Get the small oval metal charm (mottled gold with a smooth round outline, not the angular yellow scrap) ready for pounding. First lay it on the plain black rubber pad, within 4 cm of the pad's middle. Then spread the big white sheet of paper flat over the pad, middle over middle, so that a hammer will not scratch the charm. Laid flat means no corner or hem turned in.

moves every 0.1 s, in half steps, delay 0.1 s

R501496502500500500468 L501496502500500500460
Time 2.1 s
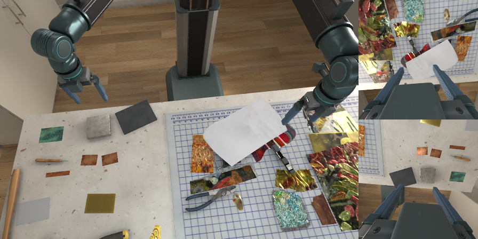C564 R424656345500600500400500491080e435593369 L593656322500600500400500491080e590593347

R520496482496498499500 L506496500494504500460
R549496448487496498500 L515496495485510500460
R571494425482496497500 L521494492479516500500
R580492418480496497500 L520492490477516500460
R581492420479494498500 L519490492477516501461
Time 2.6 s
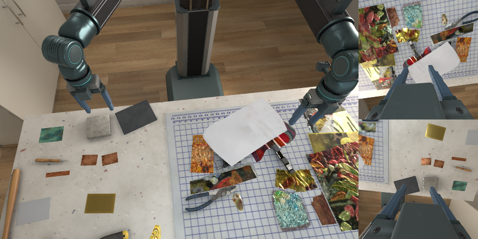C564 R437656332501599490401500488049e445593362 L596656320500599488400500500041e593593353

R581490422479494498500 L515488494477516501500
R584488425480494497500 L510486493477518501500
R585486427480496497500 L507484494478516502500
R588484430480496496500 L505482496478516502500
R588482432480494496500 L501480498478516504500
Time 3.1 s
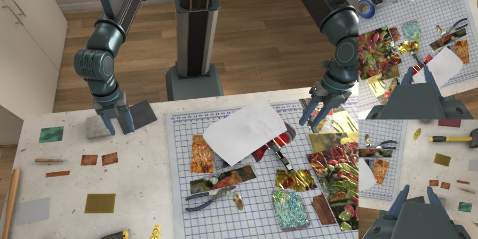C564 R458654312504596473401500484048e461593354 L599653318495595469401500515016e597593363

R589482436480494496500 L498478499478516504500
R590480438480494496500 L496478499478516504500
R593478441480496496500 L492476502478518504500
R596478442482496495500 L491474505479518506500
R597476446482494495500 L487472506479516508500
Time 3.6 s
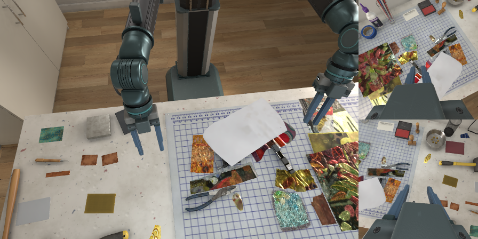C564 R482650295509590457402500479048e479593347 L597648317485587453405500530016e601593372

R595474449480494496500 L484470509479516508500
R598474452480494496500 L481468512479516508500
R600472456482494495500 L481466514479516508500
R600472458482496495500 L479466514479516508500
R601470462482496495500 L476464518480516510500
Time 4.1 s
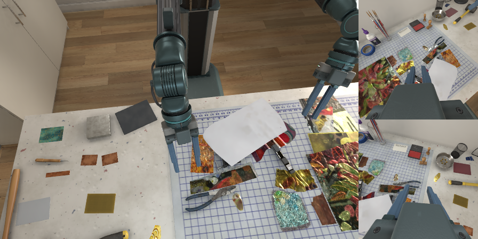C564 R508644282515581443403500474048e498593343 L593641320472576441410500544016e604593382

R602468465482494495500 L475462522480518510500
R603466467481494493500 L474460524481518512500
R604466471481494493500 L473460527481516512500
R605466473479494494500 L471460529481516512500
R604464478479494494500 L470458534481516514500
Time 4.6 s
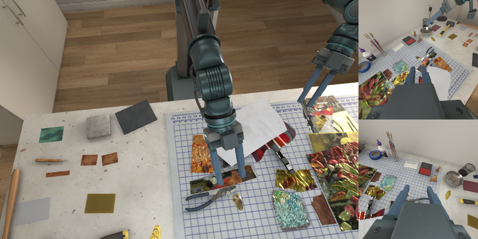C564 R535637273522570432405500470048e518593341 L586632325456562435418500557016e607593391

R605464481481496493500 L471458536483518513500
R578472489486496496500 L479466529488512510500
R537484497 L488480516493506504500
R506492500
hold
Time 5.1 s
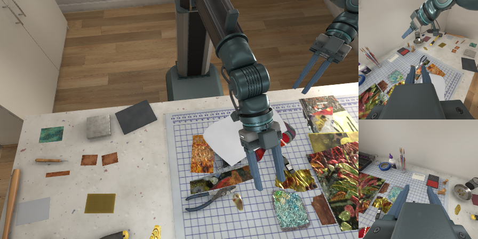C564 R551633269526562426406500467048e530593341 L582626331446552434423501564016e608593397

R499494502
hold
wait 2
L499496504
hold
hold
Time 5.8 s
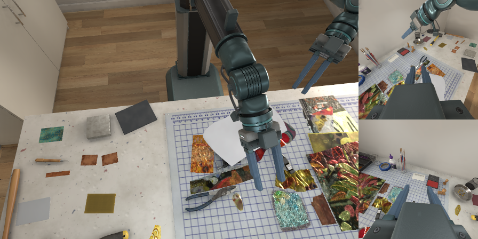C564 R551632269526562426406500467048e529593341 L582626331446552434423500564016e608593397

hold
R499496502
R499500502 L499500502
R499506502e501510498 L499506502e501510496
R501516502e501520498 L499516502e501520496
R501526502e499530498 L498526501e501530498
R499534502e499538498 L498534501e501538498
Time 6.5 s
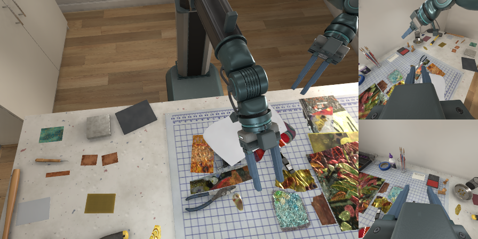C564 R551635269526562426406500467048e530597341 L582629331446552434423500564016e608597397

R499540502e499542498 L499540502e501542496
R499546502e501544496 L499546502e501544496
R499552502e502546493 L501554502e500546494
R499554502e502546493 L501556502e500546494
R501552502e503546495 L499552502499500502500e501546496
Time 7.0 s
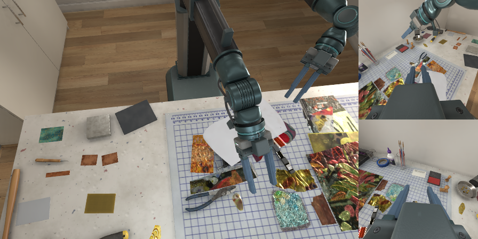C564 R551649269525563427406500467048e530609340 L582643331446553435423500564016e607609397

R501548502e501546498 L499548502e501546498
R499548502e501546498 L499548502e501546498
R499548502e499546498 L499548502e499546498
R499548502e499546498 L499548502e499546498
R499548502e499546498 L499548502e501546498
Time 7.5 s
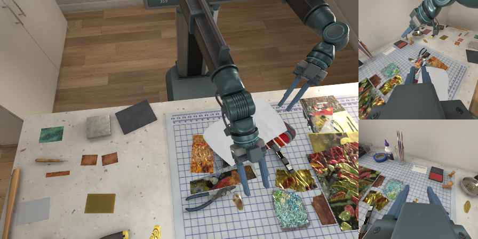C564 R551660270525564427406500467048e530621340 L582654331446553435423500564016e607621396

R499548502e499546498 L501548502e501546498
R499548502e501546498 L501548502e501546498
R501548502e501546498 L499550502e499546498
R501548502e501546498 L499550502e499546498
R499550502e501546496 L499550502e499546498
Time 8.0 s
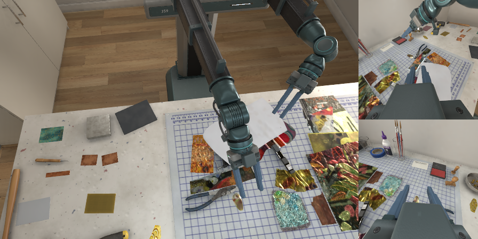C564 R551674270525564427406500467048e530634340 L582668331446554435423500564016e607634396

R498548501e499546496 L499548502e501546498
R498548501e499546498 L499548502e499546498
R499546502e499546498 L499546502e501546498
R499550502e501546498 L501550502e501546498
R501548502e501546498 L501548502e501546498
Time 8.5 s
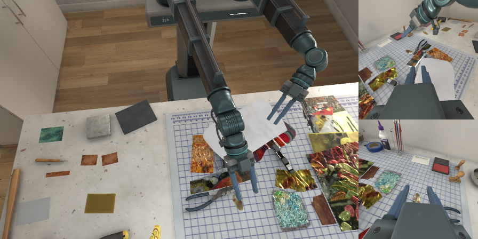C564 R551687270525564427406500467048e530646340 L582680331446553435423500564016e607646396

R501548502e501546498 L501548502e501546498
R499546502e500546500 L499548502e499546498
R499548502e499546498 L499548502e499546498
R499548502e499546498 L499548502e499546498
R501548502e501546498 L499548502e499546498
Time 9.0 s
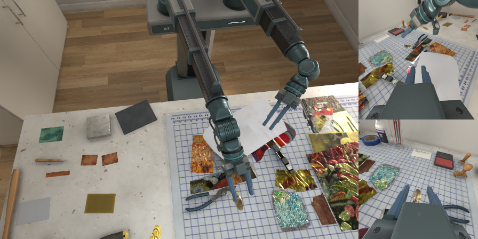C564 R551698270525564427406500467048e530659340 L582691331446553435423500564016e608659397

R501546502e499546498 L499546502e501546498
R501542502e500546500 L499542502e502546499
R499534502e497546503 L501536502e502546501
R499526502e499534502 L501526502e502534499
R498516501e499520498 L500516500e501520498
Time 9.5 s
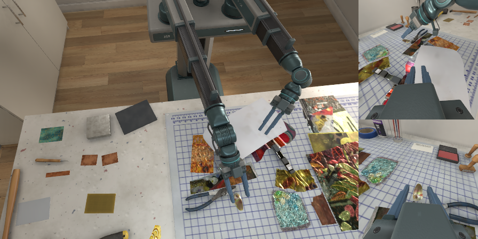C564 R551710270526562426406500467048e529670341 L582703331446552434423500564016e608670397

Re499510498 L498506501e499510498
R499498502 Le499502498
L499496502
hold
hold
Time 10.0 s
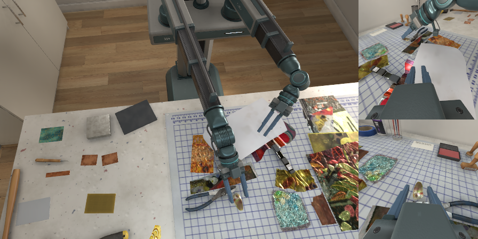C564 R551711270526562426406500467048e529671341 L582704331446552434423500564016e608671397

R500498500
R501502498504500501500
R501506496
R501506496507500502500
R501506496507500502500
R501508496507500502500
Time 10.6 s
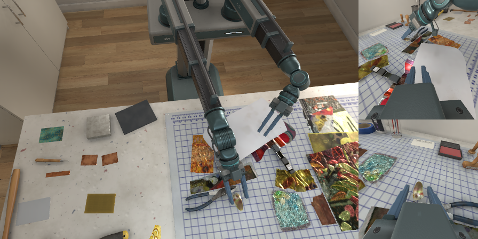C564 R551713268525565428406500467048e530671338 L582704331446552434423500564016e608671397

R499508498507500502500
R500508500507500502500
R500508500507500504500
R500510500507500504500
R499510502509500503500
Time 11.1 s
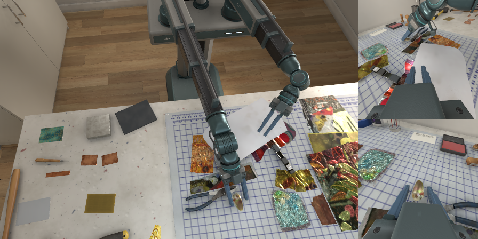C564 R551716267523570433406500467048e532671334 L582704331446552434423500564016e608671397

R499510504509500502500
R499496502498500499500
R499496502498500499500
hold
hold
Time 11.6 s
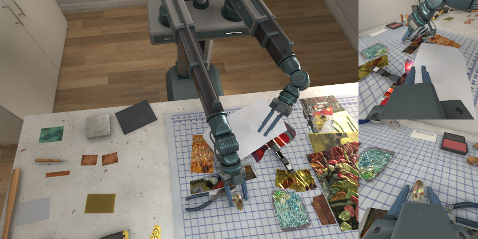C564 R551716267523571433406500467048e531671334 L582704331446552434423500564016e608671397

hold
hold
R501498502
R501498502502500499496
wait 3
R501498502500500500496
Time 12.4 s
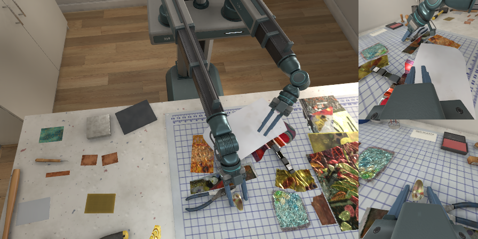C564 R551716267523571433406500467045e531671334 L582704331446552434423500564016e608671397

hold
R501498502500500500496
hold
R500498500500500500496
hold
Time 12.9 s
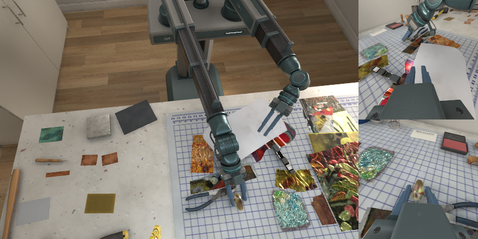C564 R551716268523571433406500467036e532671334 L582704331446552434423500564016e608671397

R500498500500500500496
hold
R500498500500500500496
hold
R500496500
R500488500495500497500
R498476501488500495500
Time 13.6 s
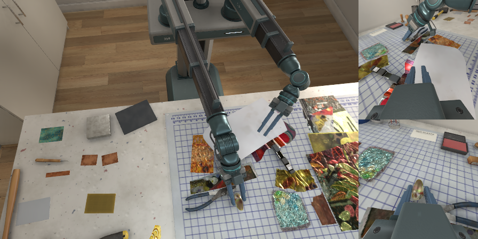C564 R551716267523570433406500467032e531671335 L582704331446552434423500564016e608671397

R499460502479500492500
R499452502477500492500
R499464502484500494500
hold
R499492502498500499500
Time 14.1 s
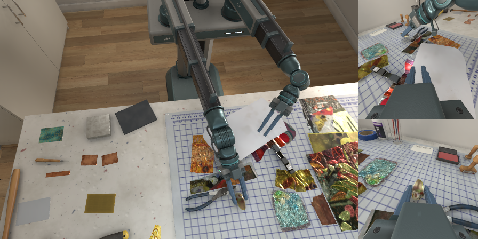C564 R551709268527559424406500467032e529671340 L582704331446552434423500564016e608671397

hold
R495494506
R473490527498500499500
R446486551493500498500
R430482565493500498500
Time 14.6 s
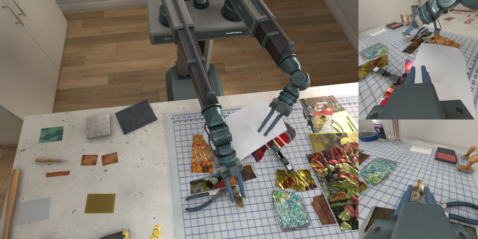C564 R546707273527557422406500467032e524671346 L582704331446552434423500564016e608671397

R428486565
R426490561498500499500
R426494560
R424496560
R425496562
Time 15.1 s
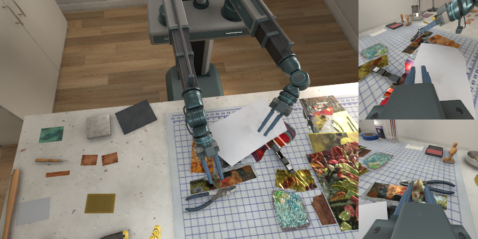C564 R527706289528554421406500467032e507671364 L582704331446552434423500564016e608671397

R426496561
R426498561
R427498563
R428498565
R429498565
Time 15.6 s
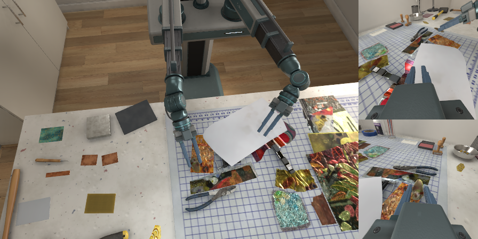C564 R508706305528555421406500467032e491671380 L582704331446552434423500564016e608671397

R429498565
R430498567
R433498568
R433498568
R433498568501500502500
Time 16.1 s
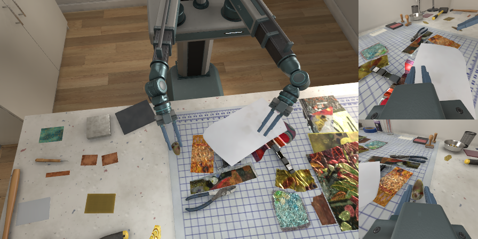C564 R490706322528555421406500467032e477671396 L582704331446552434423500564016e608671397

R433498568
R433498568
R433500568502502499506
R430500567
R429500565502500501500
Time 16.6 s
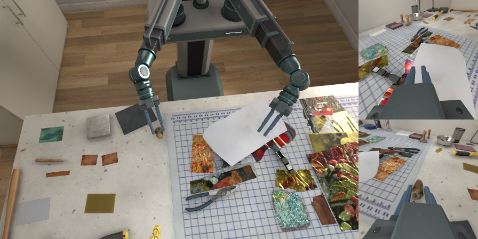C564 R472706339527555421405500467032e463671413 L582704331446552434423500564016e608671397

R427502563
R427508563505500503500
R429514563509500503500
R431522562512500505500
R434524559514500506500
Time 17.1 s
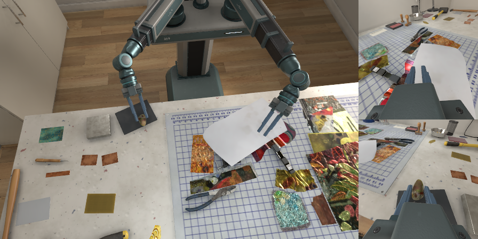C564 R454709355526560425406500467032e450671425 L582704331446552434423500564016e608671397

R458516540
R484506517
hold
R502498499500500500500
hold
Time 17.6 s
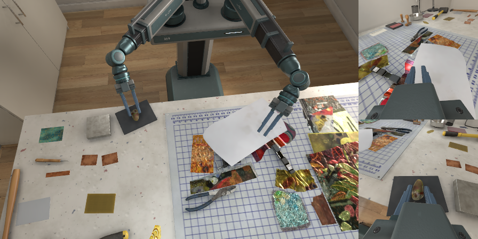C564 R448712360525564428406500467032e446671427 L581704331446552434423500564016e608671397

hold
R501506502504500501500
R501514502509500503500
R501516502509500503500
R501510502507500502516
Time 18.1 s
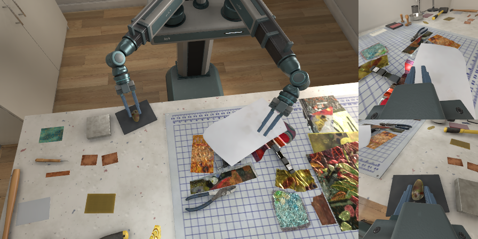C564 R448715360524569431406500467032e447671425 L581704331446552434423500564016e608671397

R501504502504500501500
hold
hold
hold
hold
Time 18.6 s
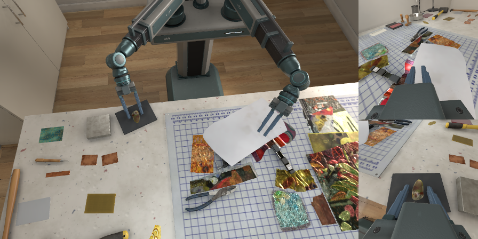C564 R448715360524570432406500467048e447671424 L581704331446552434423500564016e608671397

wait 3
R502472499486500494500
R508448493473500487500
R530446481477502478500
R551456468486502469496
R563466465497500463500
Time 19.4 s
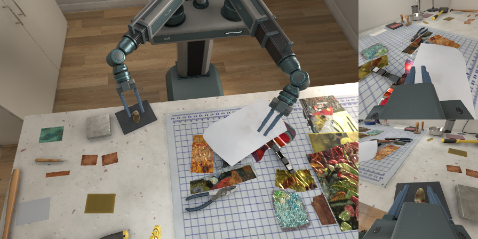C564 R454706356532555423406510467048e447671426 L582704331446552434423500564016e608671397

R566474470505498461500
R568480476510498464500
R568484478514496464496 L498498501
R567490480517494466500 L490498495
R565494481520494469496 L480498489
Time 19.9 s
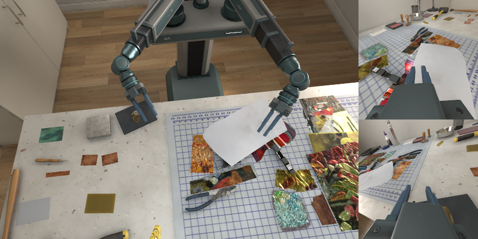C564 R473702348553549430416545469036e451671416 L580704330446552434423500564016e607671396

R563496481523492472500 L475498487
R561498480526490474497 L475500487502498499500
R560500476528490475500 L473502485
R558500477529488477500 L473502485501500498500
R557500475529488479500 L475502485501500498500
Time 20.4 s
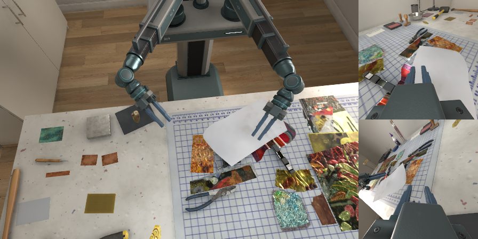C564 R487703343568550445430567475033e454671401 L574705326447553434422500563016e601671392

R559500472532488480500 L475502485
R560502470532490482500 L475502487501500498500
R563502467533490486500 L475504487503500497500
R570504461534492488500 L475508487505500496500
R576506453535494492500 L479510485505500496500
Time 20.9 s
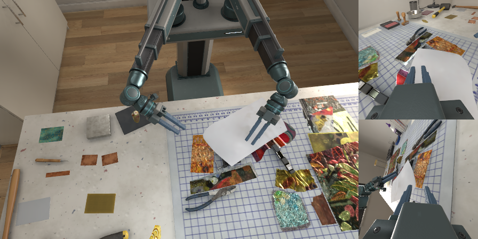C564 R503704334579552467443582492033e461671379 L567707322448556436422500563016e595671387

R585508448532498495500 L482512489507500494500
R589510449529500498500 L485514492508500493500
R592514452524502503500 L488516495508500493500
R586518458519504507500 L491514497508500493500
R555510475510504505500 L493508498
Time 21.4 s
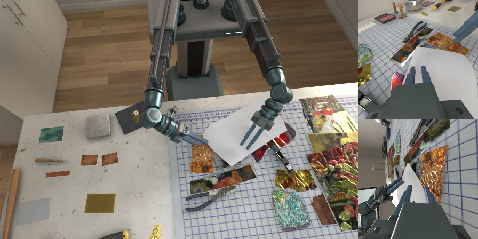C564 R526708320579558480443581513033e480671358 L563712319451564440422500563016e590671382

R521500492
R501496502
R499496502500500500500
hold
hold
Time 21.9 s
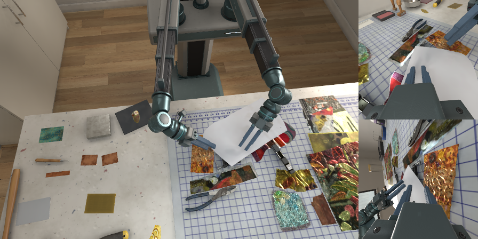C564 R529709319578559481442580515033e482671357 L563712319452564441422500563016e590671382

L501500502501500498500
L501504502503500497500
L499508502505500496500
R501496502 L498510501507500494500
L500512500507500494500
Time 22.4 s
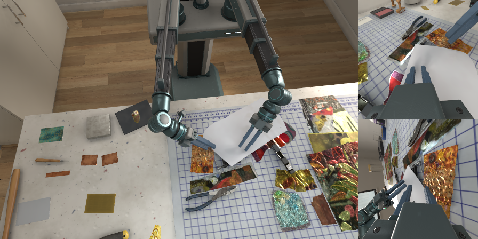C564 R529709319578559481442580515033e482671357 L563714319454568443422500563016e589671380

L501510502507500494500
L499510502507500494500
L499510502507500496500
L501496502500500500500
hold
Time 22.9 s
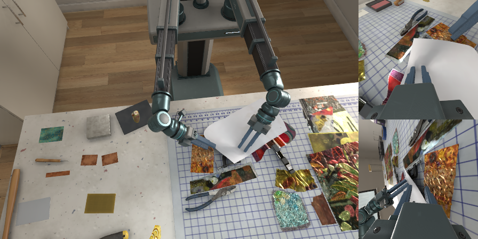C564 R529709319578559481442581515033e482671357 L563716319456571445422500563016e588671379

hold
hold
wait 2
R510498499 L499498502
R522498496501502502500
R528500496
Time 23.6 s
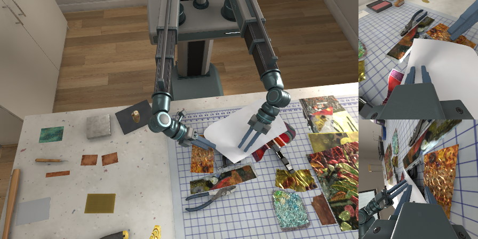C564 R530709319578560481442580515033e484671356 L563716319456571445422500563016e588671379

R526500496
R526498496
R526498496
R525498495501500502500
R525498495
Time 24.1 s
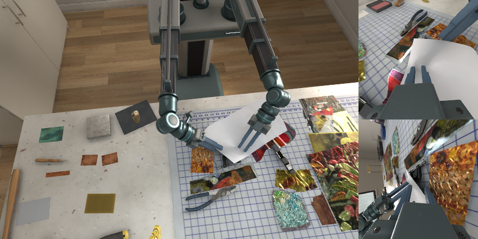C564 R537710317577560480442580515033e490671355 L563716319456571445422500563016e588671379

R518498497
hold
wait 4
R499496502
hold
hold
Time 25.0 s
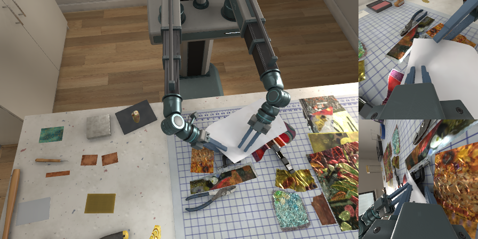C564 R540710316577561480441579516033e492671354 L563716319456571445422500563016e588671379

hold
R499496502500500500493
hold
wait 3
R500496500500500500493
hold
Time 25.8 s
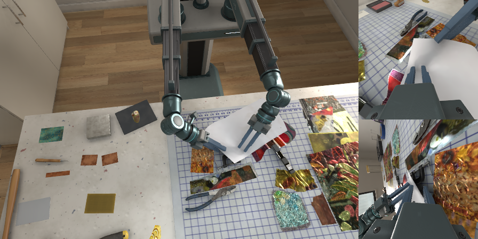C564 R539710316577561480441579516019e492671354 L563716319456571445422500563016e588671379

R501496502500500500493
hold
R501496502498500501496
hold
R501496502500500500497
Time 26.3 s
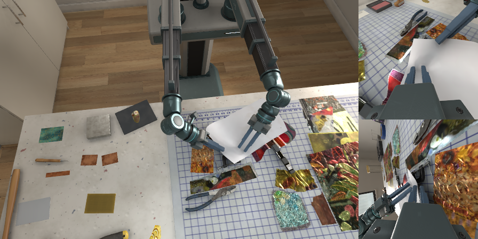C564 R540710316577561480441580515006e492671354 L563716319456571445422500563016e588671379

hold
hold
R500492500499500498500 L501490502497502503500
R502482499498500492497 L503474503488500510500
R504474501497500488500 L512460507484500515500
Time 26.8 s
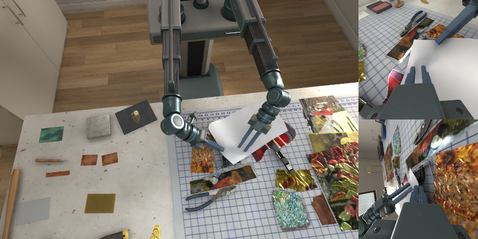C564 R540709316579558480443581515001e491671354 L563714319454568443422500563016e589671380

R503470503496500487500 L521452515480500516500
R502470501496500487504 L535452519480498516534
R501468502495502485500 L547454526481496514500
R499468502495502485500 L557458529483494513500
R495468504496502487500 L559462530484492511500
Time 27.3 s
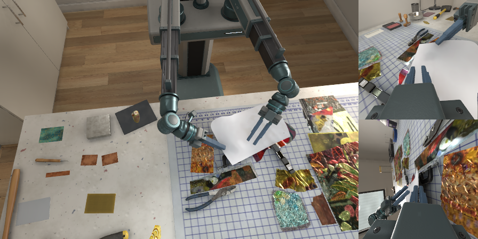C564 R540702316585548477454588512001e488671356 L573704324447551432421500561031e600671392

R494476502497502488500 L545472524490494507500
R497486503 L522484512
hold
R501496502 L500496500500500500500
hold
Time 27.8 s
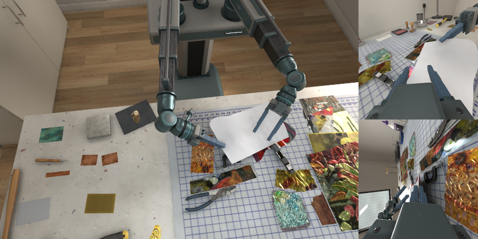C564 R540699316587543476458590511001e487671357 L579700327448546428419500559050e605671397

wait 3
R464494513499502498500
R428490524499504496500
R409486529498506494500
R410486529498506494500
R410488527499506496500
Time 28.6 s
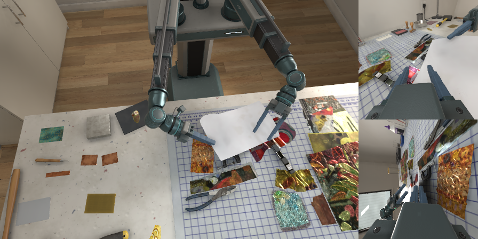C564 R526697321587541473461591512001e473671364 L579700327448546428419500559050e605671397

R410490527499506496500
R412490526499506496500
R412490528
R410492529499504498500
R410492527499506498500
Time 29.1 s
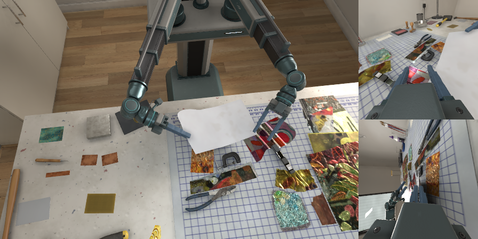C564 R502696328587538468464593513001e453671373 L579700327448546428419500559050e605671397

R410492527499506498500
R412494526499506498500
R409496525500506500500
R409498525500504500500
R409498523500504500500
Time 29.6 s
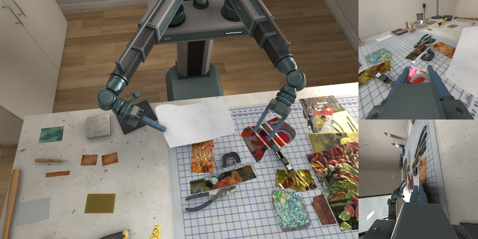C564 R479695334585537463466593515001e434671380 L579700327448546428419500559050e605671396

R408498519500506500500
R409498517
R409500517501504502500
R408500515501504502500
R409500517501506502500
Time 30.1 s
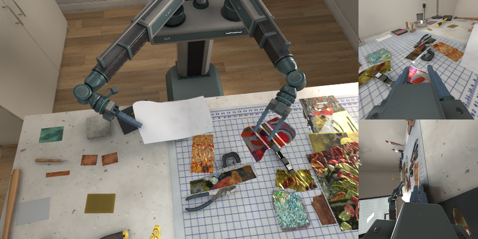C564 R455695339584537460466593516001e415671385 L579700327448546428419500559050e605671396

R408500515
R409500517501504502500
R409504517501504504500
R410508519502504506500
R411520518505502511500
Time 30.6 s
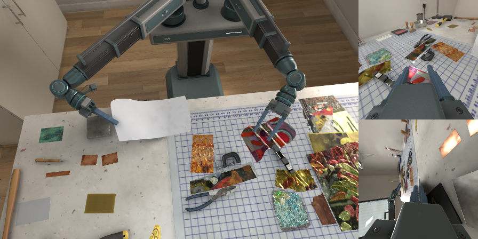C564 R430697343581539457465592518001e395671389 L579700327448546428419500559050e605671396

R415534517509502516500
R431544514513502521500
R447544512511502524500
R471530507507500517500
hold
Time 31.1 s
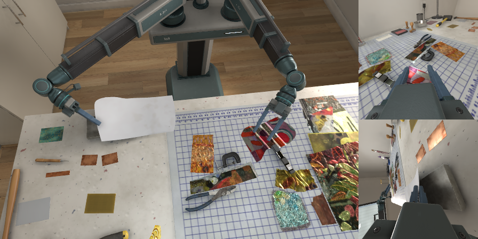C564 R412706346573555460452584526001e384671389 L579700327448546428419500559050e605671396

hold
hold
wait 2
R503496503500500500522
hold
R501496502
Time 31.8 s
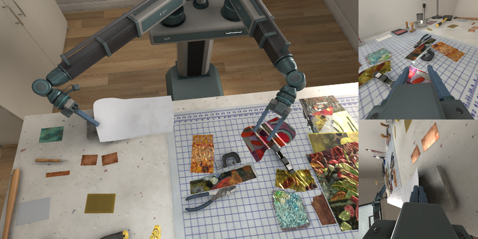C564 R412707346573556460451583527001e385671389 L579700327448546428419500559050e605671396

hold
hold
hold
R492496507
R475496516
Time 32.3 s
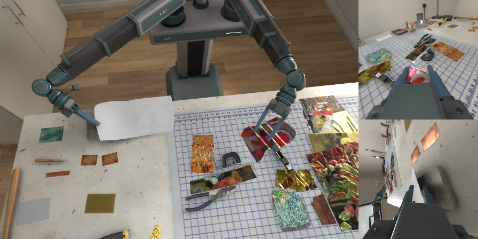C564 R412707346573556460451583527023e384671389 L579700327448546428419500559050e605671396

R461496522500502500500
R457496525
R460494527499504498500
R462490528499506498500
R464484527496506495526
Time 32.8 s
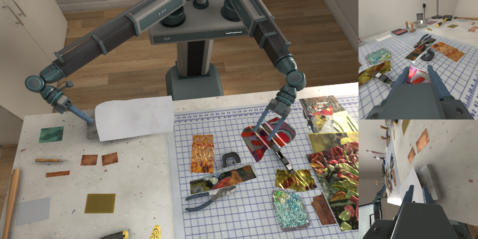C564 R402707351572555459452583528023e375671395 L579700327448546428419500559050e605671396

R469474522493508490500
R472466517492508486500
R475462514491510484500
R482468510492508488500
hold
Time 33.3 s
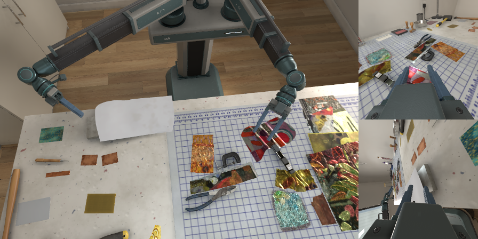C564 R394700356574545450463589526043e368671403 L579700327448546428419500559050e605671396

R501492502
hold
hold
hold
hold
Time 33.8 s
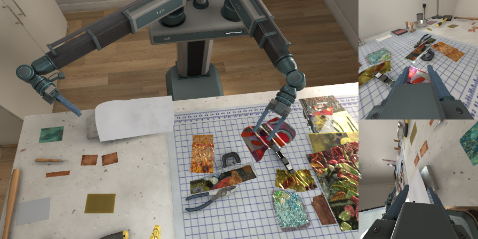C564 R393699356574543449464590525049e367671403 L579700327448546428419500559050e605671396

hold
hold
hold
hold
hold
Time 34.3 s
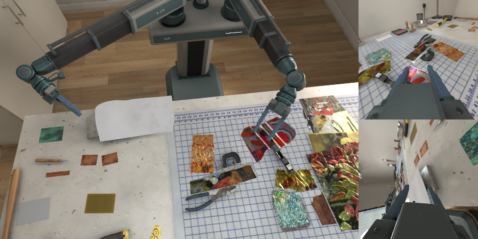C564 R393699356574543449464590525049e367671403 L579700327448546428419500559050e605671396

done
